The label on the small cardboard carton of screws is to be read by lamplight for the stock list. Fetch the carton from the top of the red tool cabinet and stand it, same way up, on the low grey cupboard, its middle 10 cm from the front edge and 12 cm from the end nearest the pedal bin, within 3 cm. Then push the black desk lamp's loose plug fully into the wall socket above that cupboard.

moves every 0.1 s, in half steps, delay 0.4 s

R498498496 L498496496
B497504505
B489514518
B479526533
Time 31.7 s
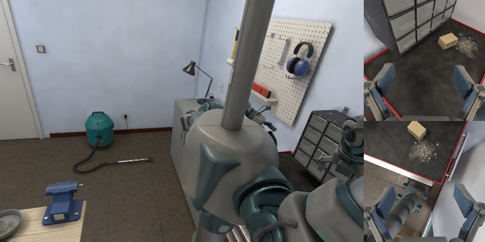C528 R621596361536589529562500422096e574504282 L635635486573544447442498419096e521630490

B471535544
B469538548
B471535545
B477527535
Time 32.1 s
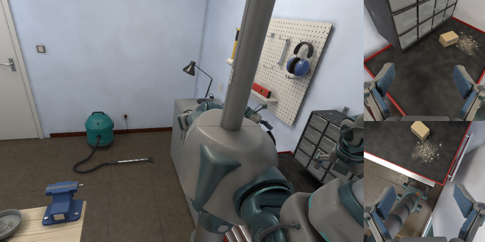C528 R619597365534589531565501424096e573504286 L628635491574545450445498416096e515630492

R510500490 B487513519
hold
hold
hold
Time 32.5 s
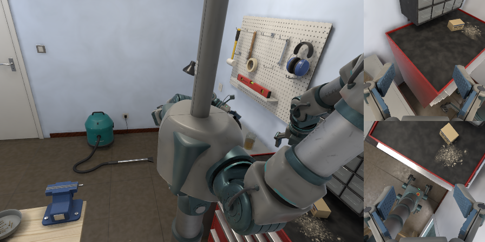C528 R598596393531589534575499434096e568504306 L590636519581543460457497410096e482630501

hold
hold
hold
R488496524 L489506522
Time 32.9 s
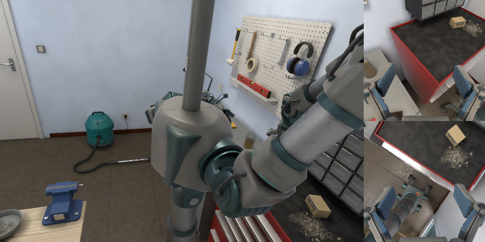C528 R598596394530589535576500435096e567505305 L587635520582544462459498409096e474630502

hold
hold
R499498494 L499496494 B500500500
R499502487 L501496488
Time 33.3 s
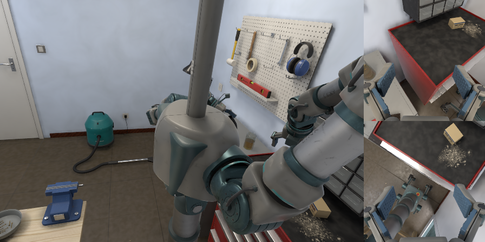C528 R598596392530588536576500435096e567504308 L587635518582544462459498409096e474630502

R500510486e511518498 L501506488e504518498
R501522491e517536497 L499520492e507536497
R501536496e517546500 L498534496e505546496
R498544499e517546507 L500544500e505550496
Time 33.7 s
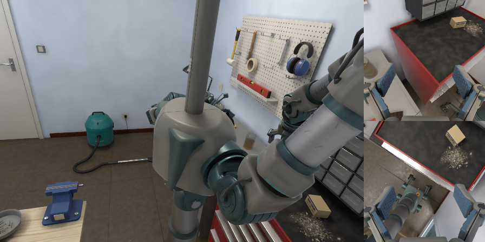C528 R597596396530589535576500435096e566504309 L586636522582544462459498409096e474630503

R497548500e516544509 L499548502e506550495
R497542500e515544506 L497542500e505546496
R497536498e514544500 L497536498e504542498
R498534496e514544498 L498532496e503540500
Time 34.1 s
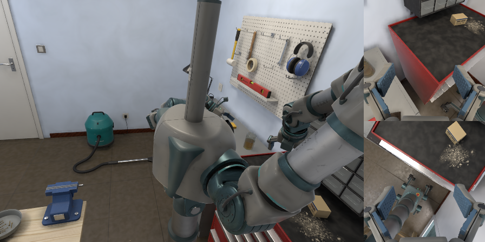C528 R598603394530589535576500435096e569510307 L587642520582544462459498409096e475636502

R498536496e514546498 L498532496e503540500
R498536496e517548497 L498534496e503542500
R500536497e517548497 L500536497e503542500
R500536497e518550498 L500536497e504542501
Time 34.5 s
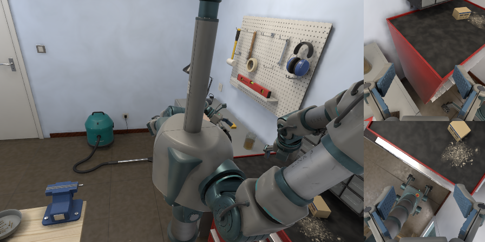C528 R597613395530589535576500435096e572520308 L586652521582544462459498409096e475647501

R498538496e521552498 L500536497e503544500
R498538496e525554496 L498536496e504544498
R498536496e528554495 L498534496e504544498
R500534497e531558495 L500532497e504542501
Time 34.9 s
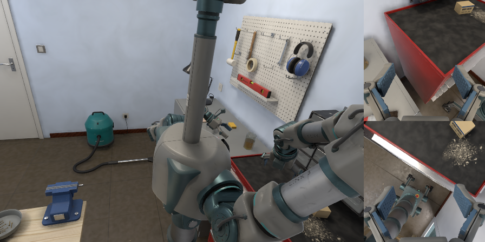C528 R597622394530589535576500435096e575531306 L587661520582544462459498409096e476656500

R500528497e533564489 L500526497e505540503
R500516497e535556488 L498514496e503528502
Re532534493 Le504512501
hold
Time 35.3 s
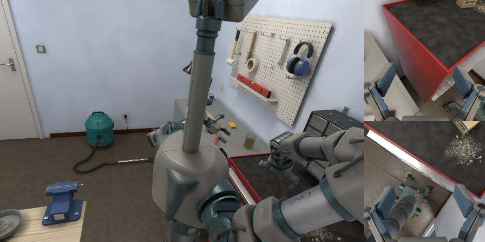C528 R597630394530589535576500435096e580543304 L586670520582544462459498409096e476666500

R498498496
L498498499
L498498499
hold
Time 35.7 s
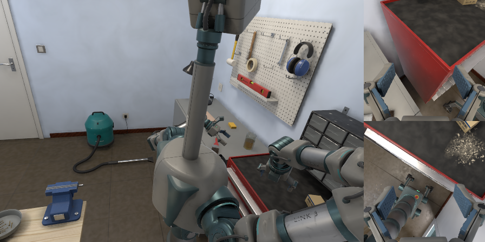C528 R597634394530589535576500435096e587554301 L587673520582544462459498409096e477672500

R499498502501498498500
R500496507501494498500e513506509
R500494514501490498500e524514512
R502492521500486497500e531518515
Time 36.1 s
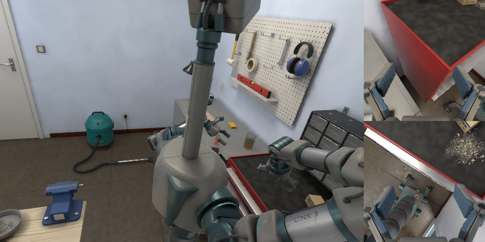C528 R597634394530589535576500435096e587554301 L586673520582544462459498409096e477672500

R504492530501482496500e536524518
R505490538503478495500e542530520
R504488542505474496500e549538520
R508484547506472495500e554546521
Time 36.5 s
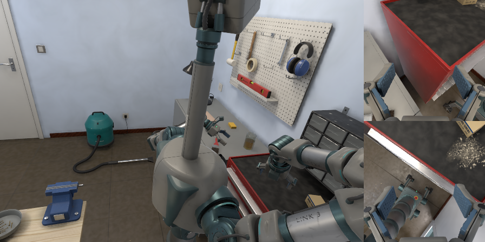C528 R597633397529588537580499440096e590555302 L586673520582544462459498409096e477672500

R514482549509472494500e555556522
R517480552510472493500e558564522
R523478551512474494500e558572522
R532478548513476495500e557580521
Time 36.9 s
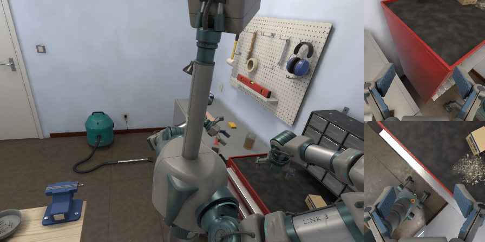C528 R599631407524587544589498455096e599562305 L586673520582544462459498409096e477672500

R542478545515478493500e553588518
R552482537516480492500e547596516
R562488530515484493500e541602515
R572496519513490495500e535606513
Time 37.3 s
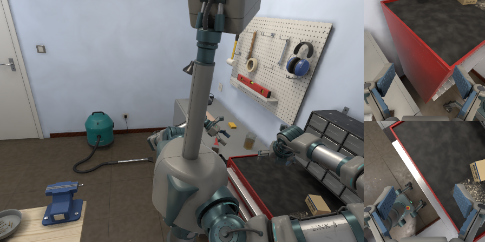C528 R603627419518582554596496474096e611575310 L586673520582544462459498409096e477672500

R582506509513494495500e527608507
R590518498512498496500e518608506
R595532487508500499500e510610500
R596544475506502499500e503606500
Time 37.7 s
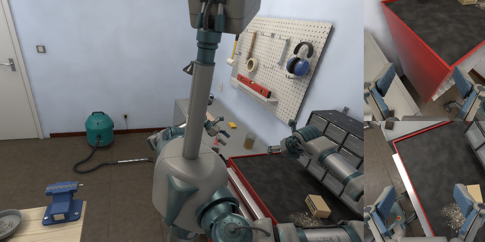C528 R616624427513575564599493487096e621596313 L586673520582544462459498409096e477672500

R593558466503506500500e496604499
R589568458500508500500e489594495
R582578450498508503500e483590493
R571582445497508505500e480582493
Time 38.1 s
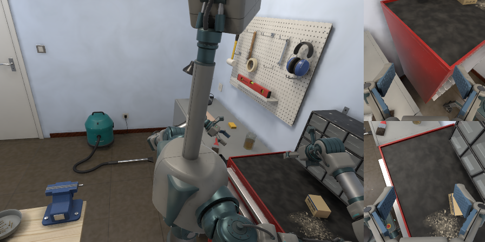C528 R637629426513571570599493489096e625619314 L586673520582544462459498409096e477672500

R559584444495508504500e479572492
R549580444494508505500e479562495
R537572448494506505500e479552495
R527562455495504504500e482540494
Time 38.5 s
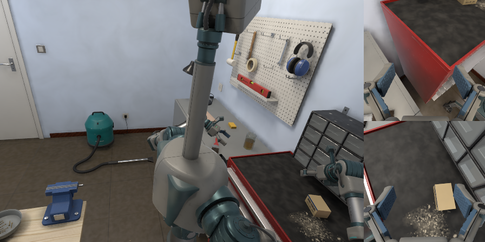C528 R656645417514571569599495484096e623640312 L586673520582544462459498409096e477672500

R519552462493504503500e485532497
R514538470e490522500
R507520483497502500500e494512501
R501506491499502502500e499504504
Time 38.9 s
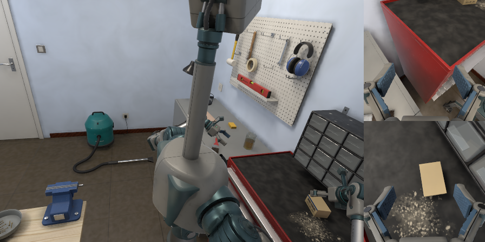C528 R667663406514574565598499480096e618654310 L587673520582544462459498409096e477672500

hold
hold
hold
hold
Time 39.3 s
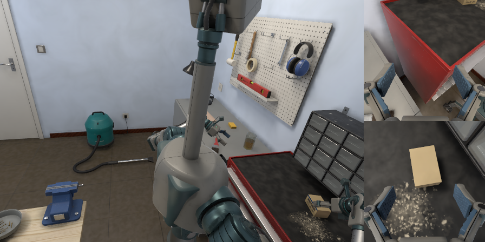C528 R669671401514576563598500479096e615660308 L586673520582544462459498409096e477672500

R496496495
R496494495
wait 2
R500500500
R505510513
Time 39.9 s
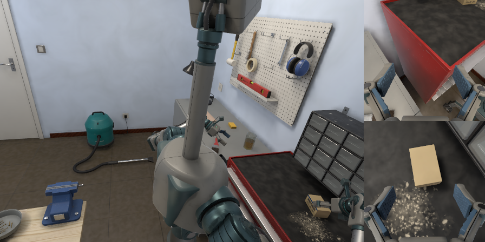C528 R669671401514577563598500478096e615660308 L586673520582544462459498409096e477672500

R509524529
R512532538500498500500
R512532538
R509532536500500497500
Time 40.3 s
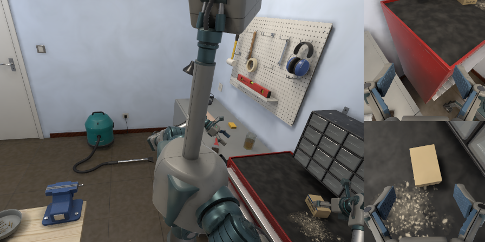C528 R669671401514577563598500478096e615660308 L586673520582544462459498409096e477672500

R506532533
R505528528
R503524524
R502514514
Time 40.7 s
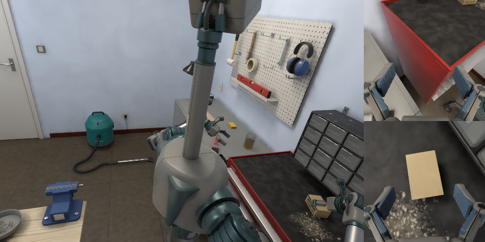C528 R672678409513577563598501480096e616661316 L587673520582544462459498409096e477672500

hold
hold
R498496496500500500460
R498496496500500500460
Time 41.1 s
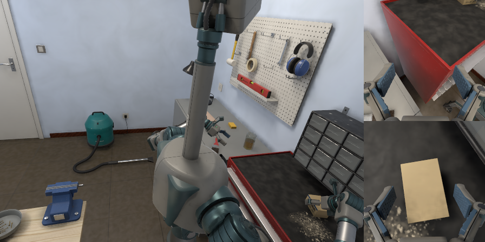C528 R673685416513577563598500479096e616663322 L586673520582544462459498409096e477672500

R498496499500500500460
hold
hold
R498496496501500498460
R498496496503500500460
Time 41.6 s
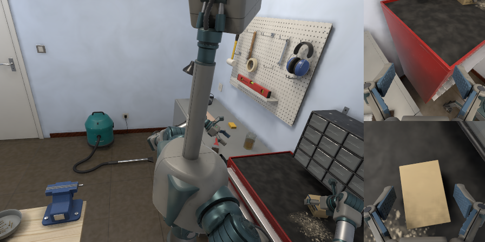C528 R674685416514577562598500479096e616663322 L586673520582544462459498409096e477672500

R498498496502500501460
R500500497500500500490
R500500497500500500490
R500500497499500502490
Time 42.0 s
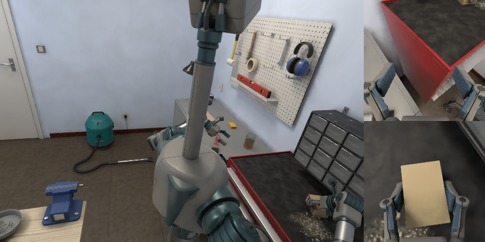C528 R673685417514577563598499479061e616663322 L586673520582544462459498409096e477672500

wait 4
R497474498
R489450495
R468430490
R447430485501500498500
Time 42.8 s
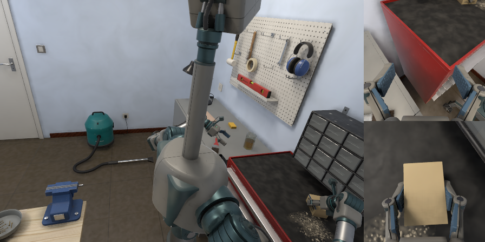C528 R673685417514576563598500479060e616663322 L586673520582544462459498409096e477672500

R447440485
R459456488
R477476494e499502502
hold
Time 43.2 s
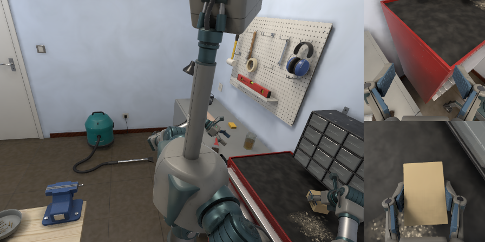C528 R669675415514577562598500479060e617660320 L587673521582544462459498409096e477672500

hold
hold
hold
R498494496 B500504503
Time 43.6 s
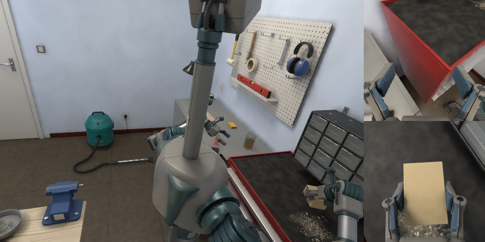C528 R662668414514577563598499479060e617660316 L586673520582544462459498409096e477672500

R498494496 B501512508
B502521513
B502529519
B502536524
B502543529
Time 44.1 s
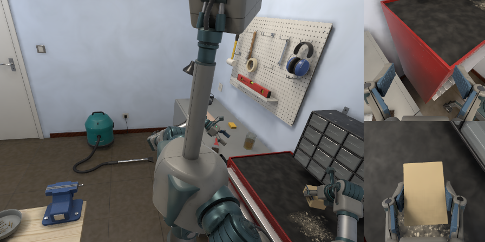C528 R662668414513577563598500480060e617660318 L586673521582544463459498409096e476672500

B503549533
B503554537
B503559540
B503563543
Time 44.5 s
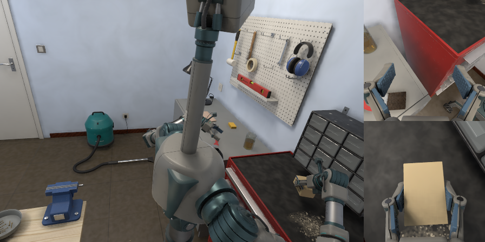C528 R657668433510576564599500485060e617660335 L575672535584544467464498407096e466672509

B502566545
B502568547
B503569547
B503569547
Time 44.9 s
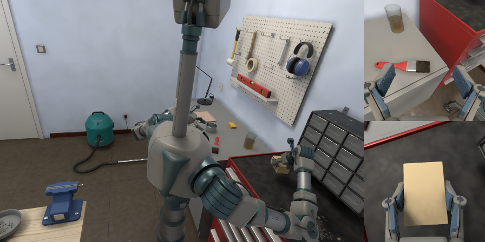C528 R642668472503577564600500496060e614660370 L550673564587544477475498403096e445672526

B503569546
B503566544
B502563543
B502558540
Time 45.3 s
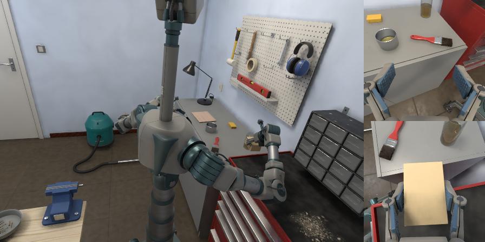C528 R618668518494577564599500511060e605660412 L514673596589544489489498401096e415672543

B503553536
B503547532
B502541528
B502534523
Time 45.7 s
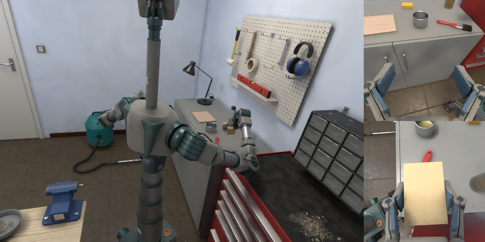C528 R588668559485577562597499524060e590660451 L474673622590544501503498400096e384672555

B502527518
B501519513
B500510507
B502503504
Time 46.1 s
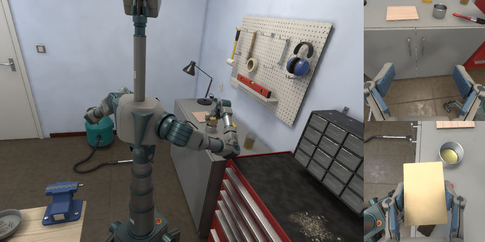C528 R564668586479577560594499534060e577660478 L443673637589544511513498401096e361672561

B507501507
B514502514
B522504522
B531506530
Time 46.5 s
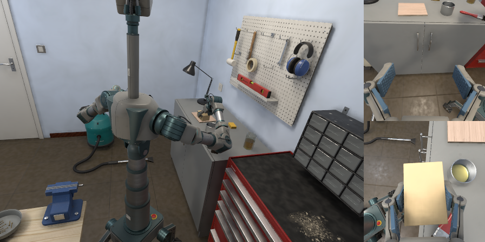C528 R552668596477577559593499538060e570660489 L430673642589544514517498401096e351672563

B538508537
B544509544
B550510550
B555511555
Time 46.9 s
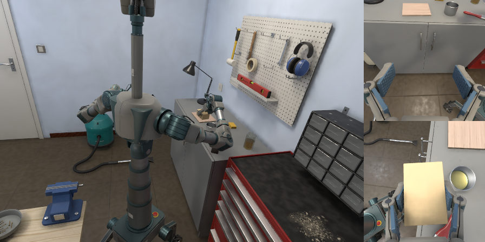C528 R552668604473576559591500541060e572660499 L428672645588544518521499402096e351672564

B560512560
B563513564
B566515567
B568516568
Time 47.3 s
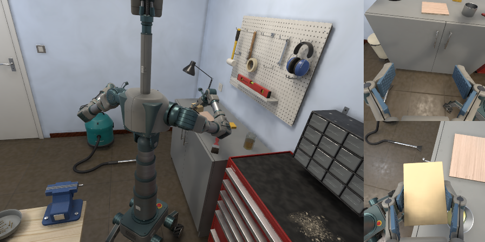C528 R542668635466577555585500553060e577660534 L414673659585544530534498406096e349672568

B568515569
B567515569
B567515567
B565515565
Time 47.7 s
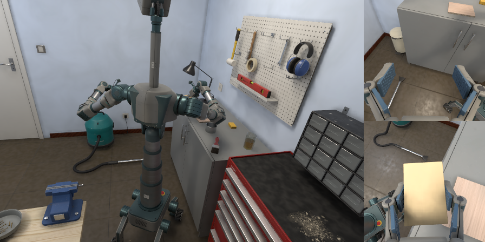C528 R523668675456577547573500569060e576660583 L392672674577544546551498414096e345672572

B561514562
B557512558
B552511553
B547510548
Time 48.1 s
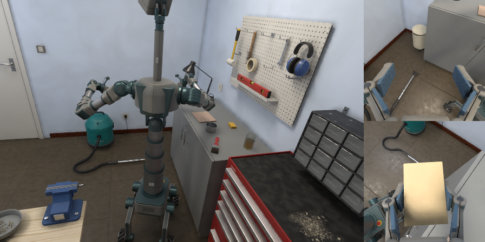C528 R493668714447577537557500582060e564660635 L365673686566544561568498427096e341672577

B541508541
B534506534
B526505526
B518503519
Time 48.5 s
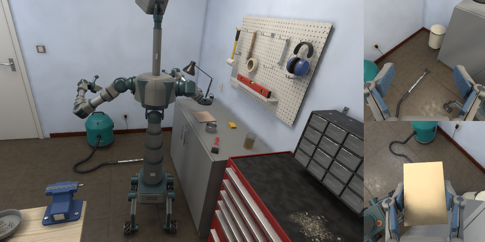C528 R460668742442577526541500591060e545660677 L340673691554544572580498440096e336672579

B510502511
hold
hold
hold
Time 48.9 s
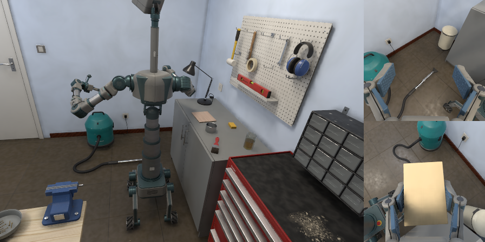C528 R438668756439577520531500595060e531660700 L324673692546544577586498449096e333672580

hold
hold
hold
hold
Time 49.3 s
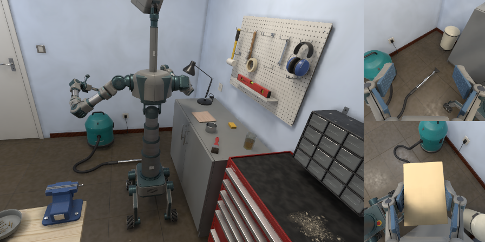C528 R435668758439577519529499596060e528660704 L322673692545544578587498451096e333672580

hold
hold
R526506491500510500500
R553516484500520500500
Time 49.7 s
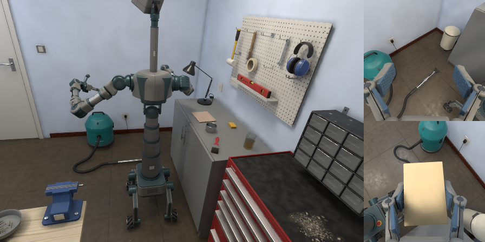C528 R435668758439577519529500596060e528660704 L322673692545544578587498451096e333672580

R577526478502528501500
R589532475500534500500
R593536473499536502500
R595536474499536502500
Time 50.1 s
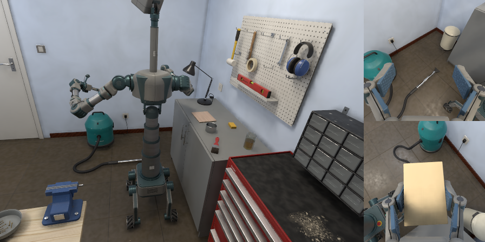C528 R437669757440577521532499595060e530661703 L322673692545544578587498451096e333672581

R595538477498536499500
R599536482498538499500
R602534491500536500500
R603534497500532500500
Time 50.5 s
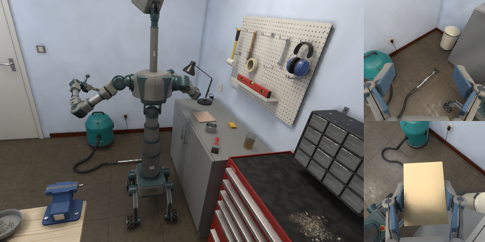C528 R455676752446576536555499584060e547667693 L322673692545544578587498451096e333672580

R605532508500530500500
R605530518500528500500
R602528529500526500500
R601526535501522498500
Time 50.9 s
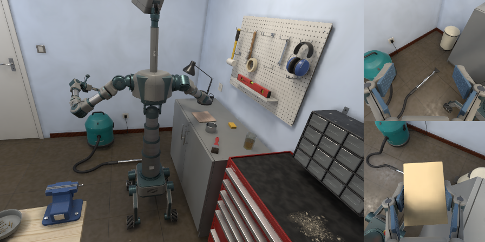C528 R476685749458576549576500566060e563668680 L322673692545544578587498451096e333672581

R597522540501520498500
R596520544500518500500
R595518546500518500500
R590518542501516498500
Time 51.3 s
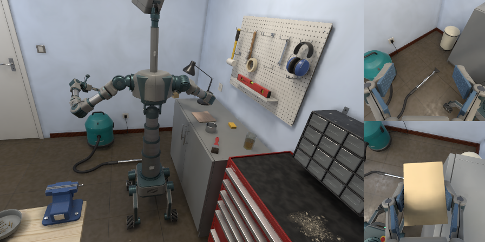C528 R499693753469576556588501548060e575664669 L322673692545544578587498451096e333672581

R574514533501514498500
R554508524500510500500
R529502511
R509496501
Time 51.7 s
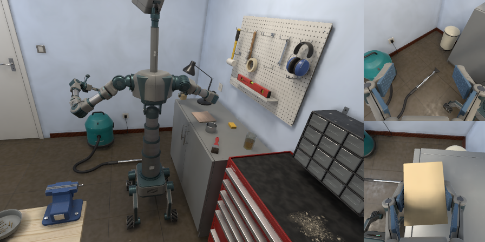C528 R520698763477577560594501535060e580660665 L322673692545544578587498451096e333672581

hold
hold
hold
hold
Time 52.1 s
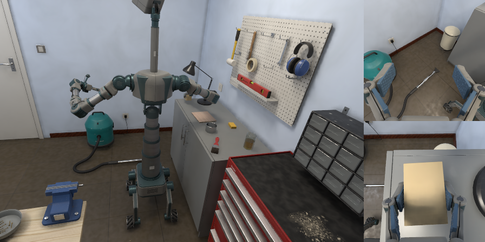C528 R532702769482577562596501528060e581659665 L322673692545544578587498451096e333672581

R498496499
R497496498
hold
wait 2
R504510498500502500500
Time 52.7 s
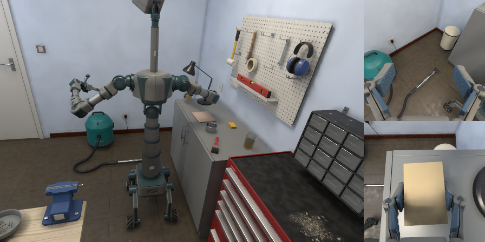C528 R532702769482577562596500528060e581659665 L322673692545544578587498451096e333672581

R508524499
R510532500500504500500
R511532498
R510530497501502498500
R510526497501502498524
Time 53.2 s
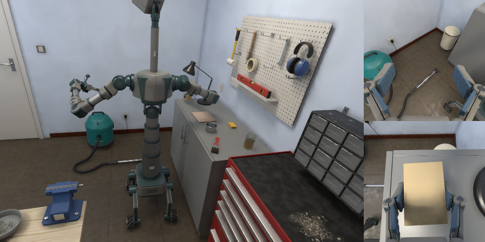C528 R532703769482577562596500527060e581660665 L322673692545544578587498451096e333672581

R504514498
R502502497500502500500
hold
hold
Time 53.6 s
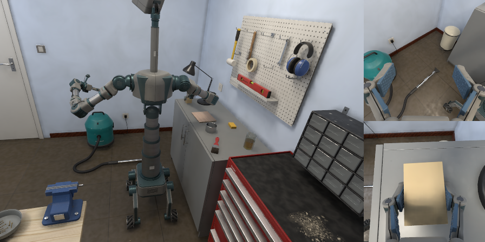C528 R534711769484577562597500526060e579663664 L322673692545544578587498451096e333672581

R501498498
hold
hold
hold
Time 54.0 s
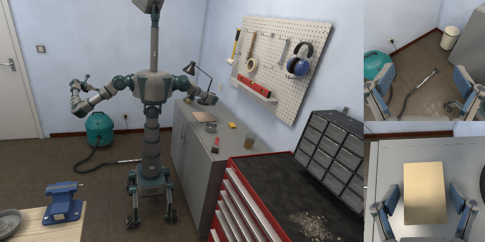C528 R535713769484577562597500524084e579664664 L322673692545544578587498451096e333672581

hold
R503498500
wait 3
R506480477
R511462456
R517446441
R526440433498500499478
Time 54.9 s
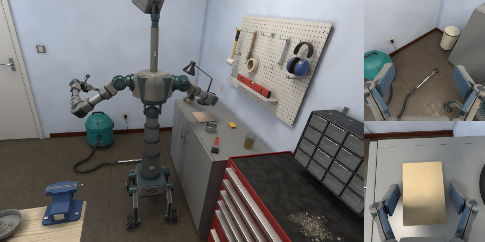C528 R535713770485577562597500524084e579664664 L322673692545544578587498451096e333672581

R544444438492500497500
R559450448489500495500
R563458459487500494500
R566464466486502492500e493316520
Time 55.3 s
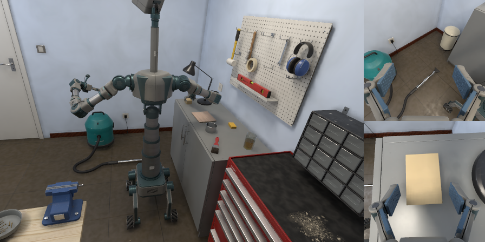C528 R537706762485577563597500524084e586656658 L322673692545544578587498451096e333672581

R570466467489504492500e480352508
R581464459492504494500
R586466451494506498500
R587470444499508502500
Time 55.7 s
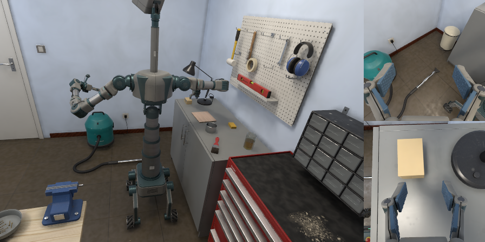C528 R549696750488581558597497524062e594622656 L323673692545544578587498451096e333672581

R583476439505510506500
R579482434512512511500
R577486430518512513500
R574488427520512514500e501482447
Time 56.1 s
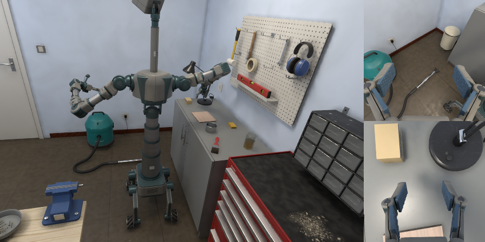C528 R566689742493585553598495521062e589592654 L322673692545544578587498451096e332672581

R573490429518512516500e499484460
R570490432518512516500e498490472
R564490438518512516500
R550492450514510512500
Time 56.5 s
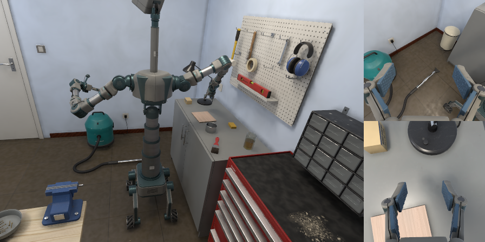C528 R583685728492579561599501512062e586580644 L322673692545544578587498451096e333672581

R537494465510506507500
R520496482
R503496495502500501500
hold
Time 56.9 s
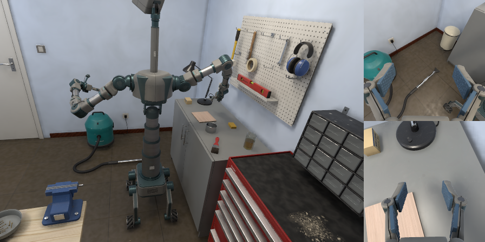C528 R599684713489568573599511504062e586578636 L322673692545544578587498451096e332672581

hold
hold
hold
B504499500
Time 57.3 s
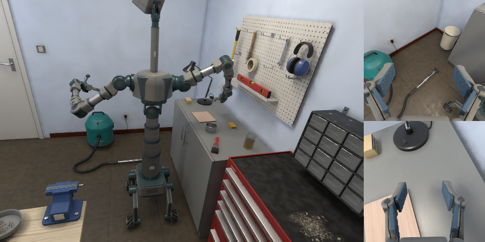C528 R604683709489564576599515502062e586578635 L323673692545544578587498451096e332672581

B514497500
B526493501
B537490501
B546488500
B554486500
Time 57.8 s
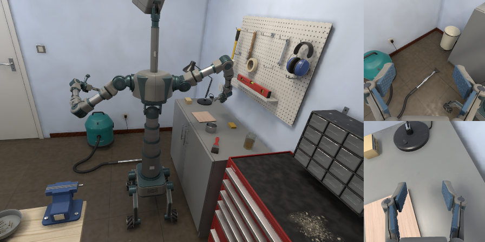C528 R604683709489564576599515502062e586578636 L322672692545544578587498451096e332672582

B559485501
B561485501
B560485501
B556486501
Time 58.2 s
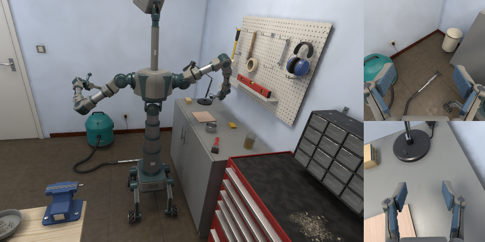C528 R603682725489564576599514502062e586578652 L322673707545544578587498451096e333672597

B550487501
R500496493 B542489500
B532492500
B520495500
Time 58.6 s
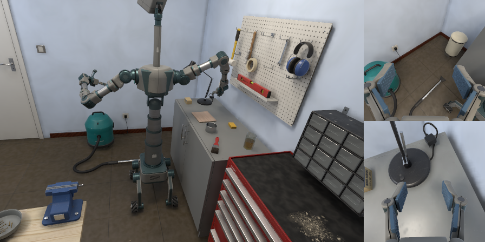C528 R604683753489564576599515503062e587578679 L323673735544544578587498451096e333672624

B508498500
hold
hold
hold
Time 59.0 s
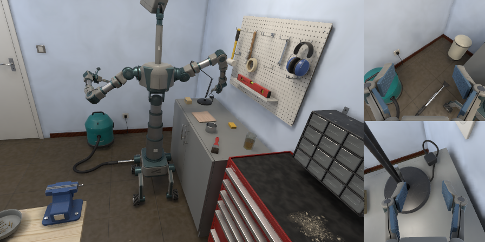C528 R604684773488564576599515503062e587578699 L323673755544544578587498451096e333672643

hold
hold
hold
hold
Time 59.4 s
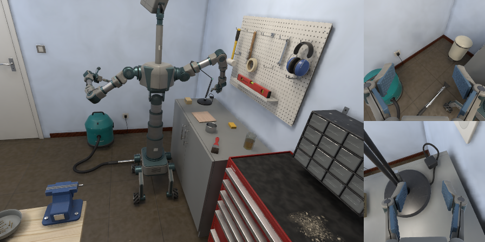C528 R604683774488564576599515503062e587578700 L323672756544544578587498451096e333672645

hold
hold
R501508516504496498500
R506518533507490493500
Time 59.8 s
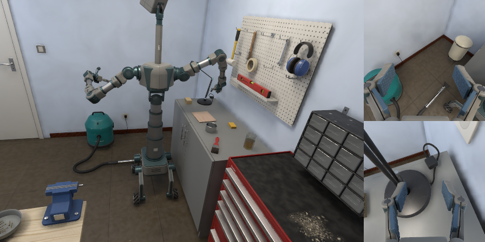C528 R604683775488564576599515503062e587578701 L323673756544544578587498451096e333672645

R507528549511486491500
R509534560514484490500
R510536561514484490500
R508534557513486489500
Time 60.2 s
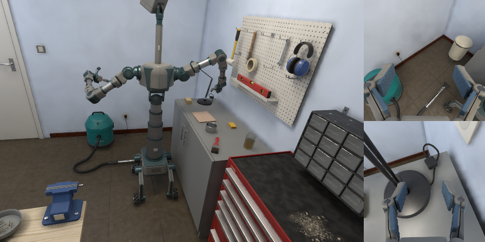C528 R604684776488563576599514504062e588580701 L323673756544544578587498451096e333672645

R506526546511488491500
R506518533509490494500
R503508517
R500500503501500498500
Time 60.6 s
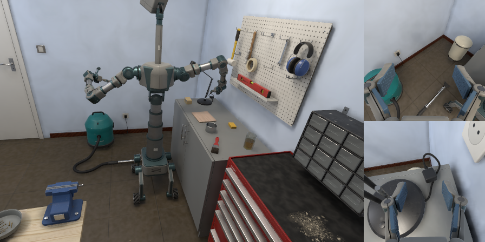C528 R605691789483557580598506517062e593593707 L323673756544544578587498451096e333672645

hold
hold
hold
R498496499
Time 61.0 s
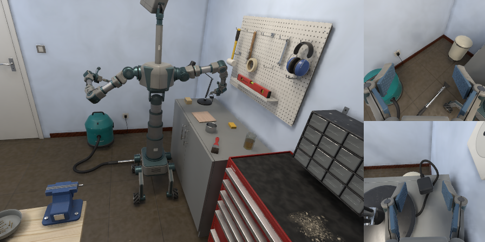C528 R607697797479553582597501524062e595602710 L323673756544544578587498451096e333672645

R498506503
R496524509501498498500
R494536515503496500500
R493532524
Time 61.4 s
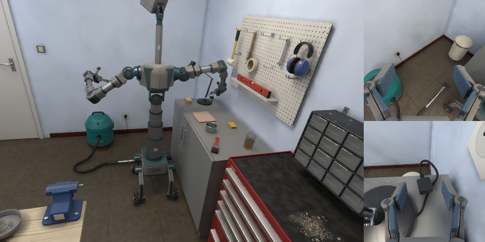C528 R607697797480553582597500524062e595602710 L323673756544544578587498451096e333672645

R493524527
R491520526
R493512520500500500500
R497504508
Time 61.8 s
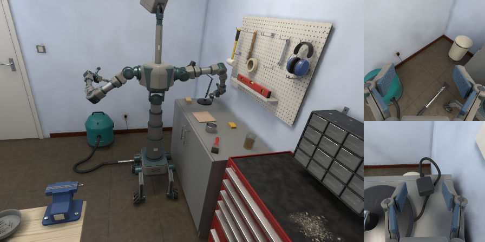C528 R606703800478552582597500526062e596608712 L323673756544544578587498451096e333672645

hold
hold
R498496496500500500460
R500496497500500500460
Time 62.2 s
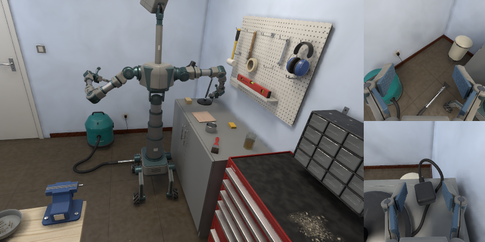C528 R604707805478552582597500526062e596615715 L323673756544544578587498451096e333672645

R500496497500500500460
R498496499500500500460
R498498499500500500490
R498498499500500500490
R500498497500500500490
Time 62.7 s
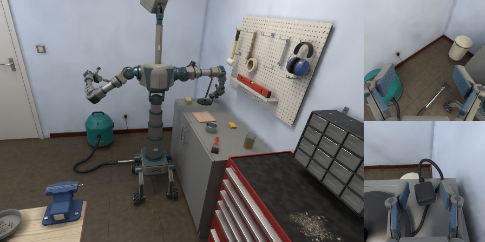C528 R604707805478552582597500526046e596615715 L323673756544544578587498451096e333672645

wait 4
R500478497501500496500
R502462497504500491500
R508468499509500480500
R514486498511498471500
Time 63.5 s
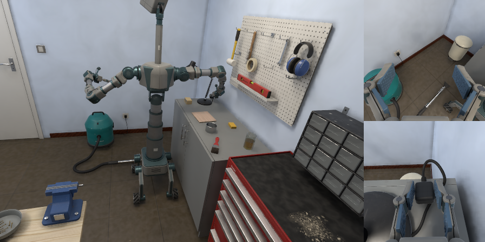C528 R604707805478552582597500526035e596615715 L323673756544544578587498451096e333672645

R518490496507500466500
R519488494501502464500
R520482489492504467500
R522478486482508470500
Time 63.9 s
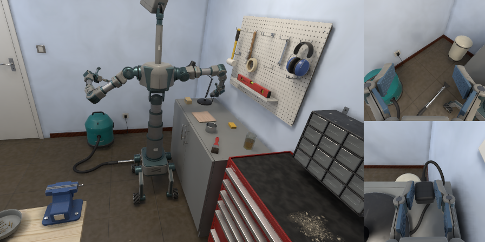C528 R605702805482551584596492526035e596611713 L323673756544544578587498451096e333672645

R520474485476510475500
R517474483470510484500
R512474484468510490500
R509476487465508495500
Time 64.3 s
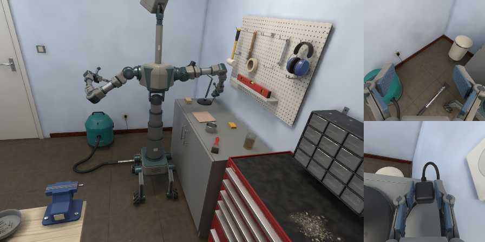C528 R610701804497554584591467525035e596608710 L323673756544544578587498451096e333672645

R504478491464506499500
R505478489464506502500
R507482490466502503500
R506482492465496505500
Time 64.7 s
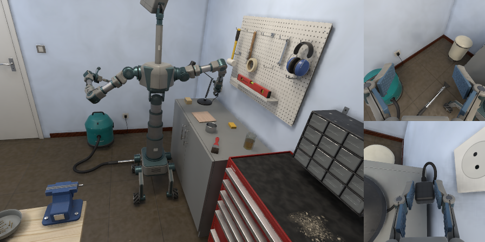C528 R614696801512570570588460525035e593596712 L323672756544544578587498452096e333672645

R503484495467492506500
R500486497468486507500
R496490499472478505500
R494490501476474503500
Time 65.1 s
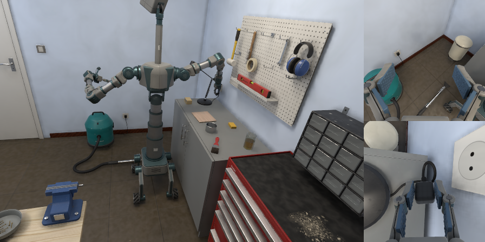C528 R615692799513587548589469533035e588588719 L323673756544544578587498451096e333672645

R492490504482470502500
R491490506487466498500
R490492507491466496500
R491490509493466493500
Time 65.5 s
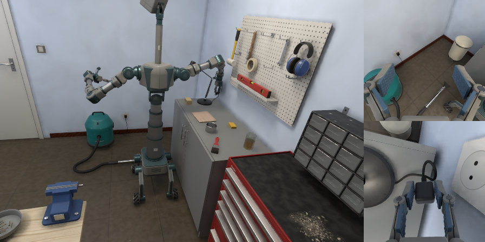C528 R615690799504596527586483548035e589593721 L323673756544544578587498451096e333672645

R491490509495466489500
R490488507498466489500
R490486507496466488500
R491486506496466488500
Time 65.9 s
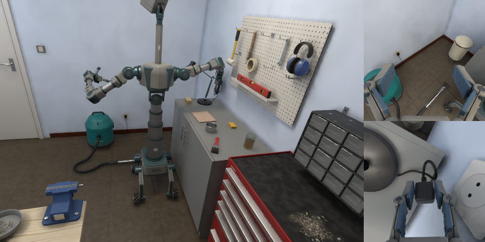C528 R613689801500599516571489570035e590599724 L323673756544544578587498451096e333672645

R491486506496466485500
R491486506497468483500
R491486506497468483500
R493484507496468482500
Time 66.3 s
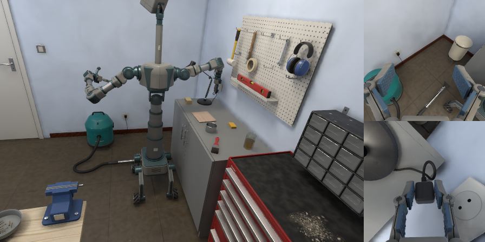C528 R612687803504599514549486586035e589599726 L323673756544544578587498451096e333672645

R493482507496470482500
R491482506496470482500
R492482504494470481500
R492482504492470480500
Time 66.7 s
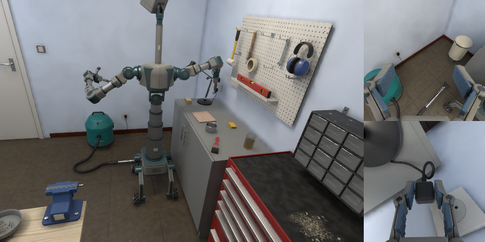C528 R610686805513598513524484596035e588596727 L323673756544544578587498451096e333672645

R494482505492472480500
R494482505492474480500
R495484504494478484500
R494486501495484489500
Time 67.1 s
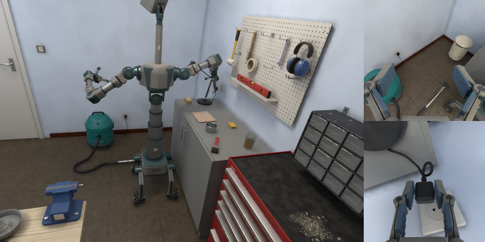C528 R609683807524596513499487599035e585592730 L323673756544544578587498451096e333672645

R498492499497492493500
hold
hold
hold
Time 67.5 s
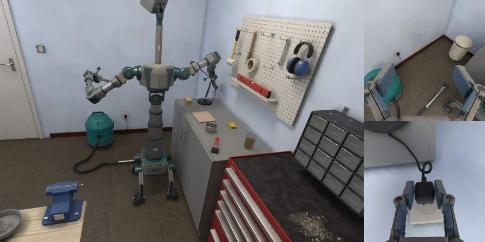C528 R607680808534593513478495597035e581588733 L323673756544544578587498451096e333672645

hold
hold
R498494496
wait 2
R500494497
hold
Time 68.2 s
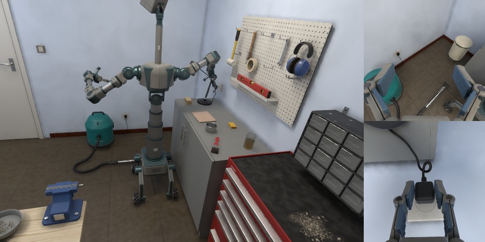C528 R607680809536592513474497597035e581587734 L323673756544544578587498451096e333672645

R501496498
R510498503500500500500
R518502506499500502500
R519500504500500503500
R518498503
R513494502
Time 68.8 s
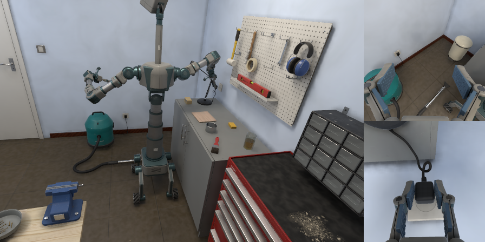C528 R607680808536592513474497597035e581587733 L323673756544544578587498451096e333672645

R512494501
R513494502
R516494502
R518498503
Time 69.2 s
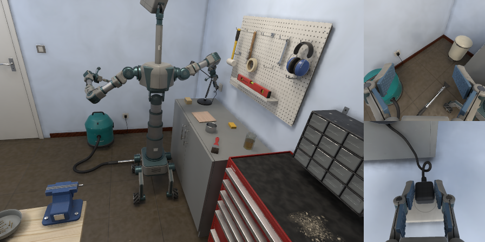C528 R611681810534593512475497597035e582590734 L323673756544544578587498451096e333672645

R522498503
R527498504
R525498506
R530498506
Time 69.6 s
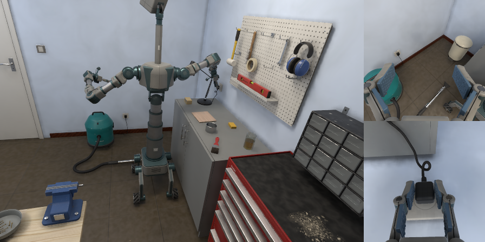C528 R614680810534593512475497597035e583592734 L322673756544544578587498451096e333672645

R536498508501498496500
hold
hold
hold
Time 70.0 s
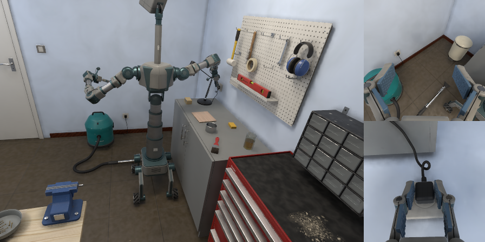C528 R616680811533594512475496597035e583594734 L322673756545544578587498452096e333672645

hold
R534498507
hold
hold
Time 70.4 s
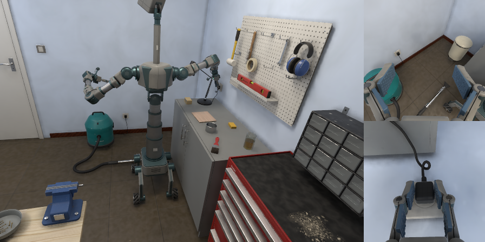C528 R616680811532594512474497597035e584596735 L321673756545543578587498452096e333672645

R518498503
R507498500
R495498497
R487496494
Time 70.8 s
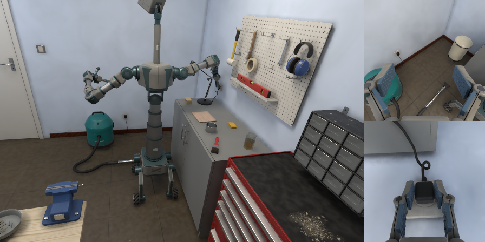C528 R617680811533594512474497597035e584596735 L322673756545544578587498451096e333672645

R487496494
hold
hold
R493496495499500502523
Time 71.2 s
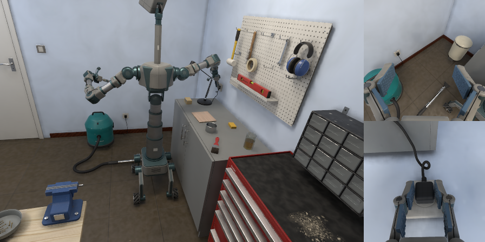C528 R617680811535593512474497597035e584594734 L323673756544544578587498451096e333672645

R498496496
R500496497
R497496498
R477496491
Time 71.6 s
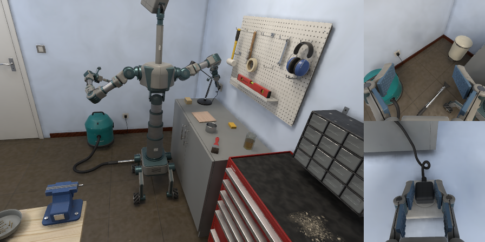C528 R617681811535593513474497597035e583592734 L323672756544544578587498451096e333672645

R455492488
R442472498
R442454513
R454450519
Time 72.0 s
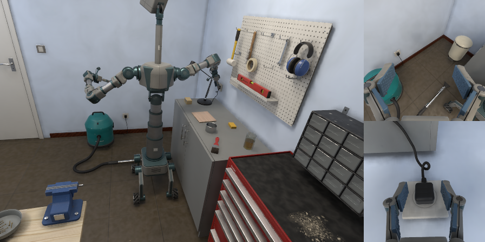C528 R616681811535593512474497597058e583593734 L322673756544544578587498451096e333672645

R470458518
R486474510
hold
hold
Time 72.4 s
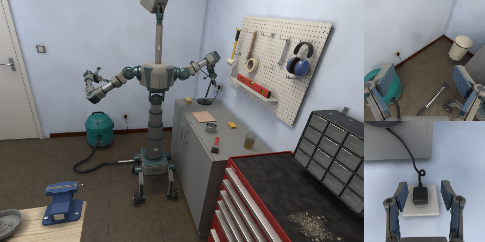C528 R605676812535593512474497596058e580586735 L323673756544544578587498451096e333672645

R501498498
hold
hold
hold
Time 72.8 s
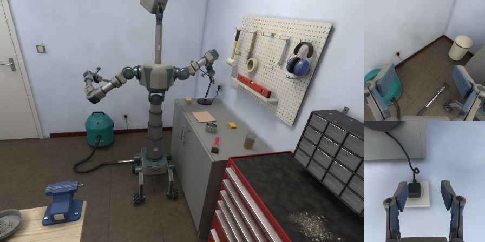C528 R601670814535593512474497597058e578584736 L323673756544544578587498451096e333672645

hold
hold
hold
hold
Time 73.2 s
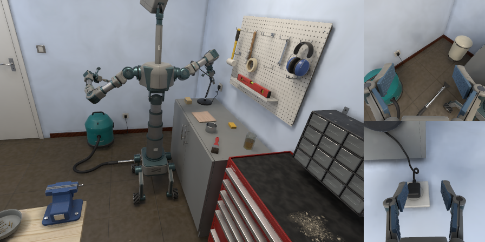C528 R601670815535593512474497597058e578584736 L323673756544544578587498451096e333672645

hold
hold
hold
hold
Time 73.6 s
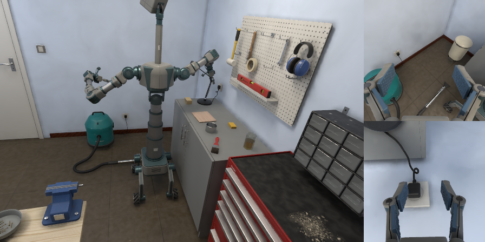C528 R601670815535593512474497596058e578584736 L323673756544544578587498451096e333672645

done
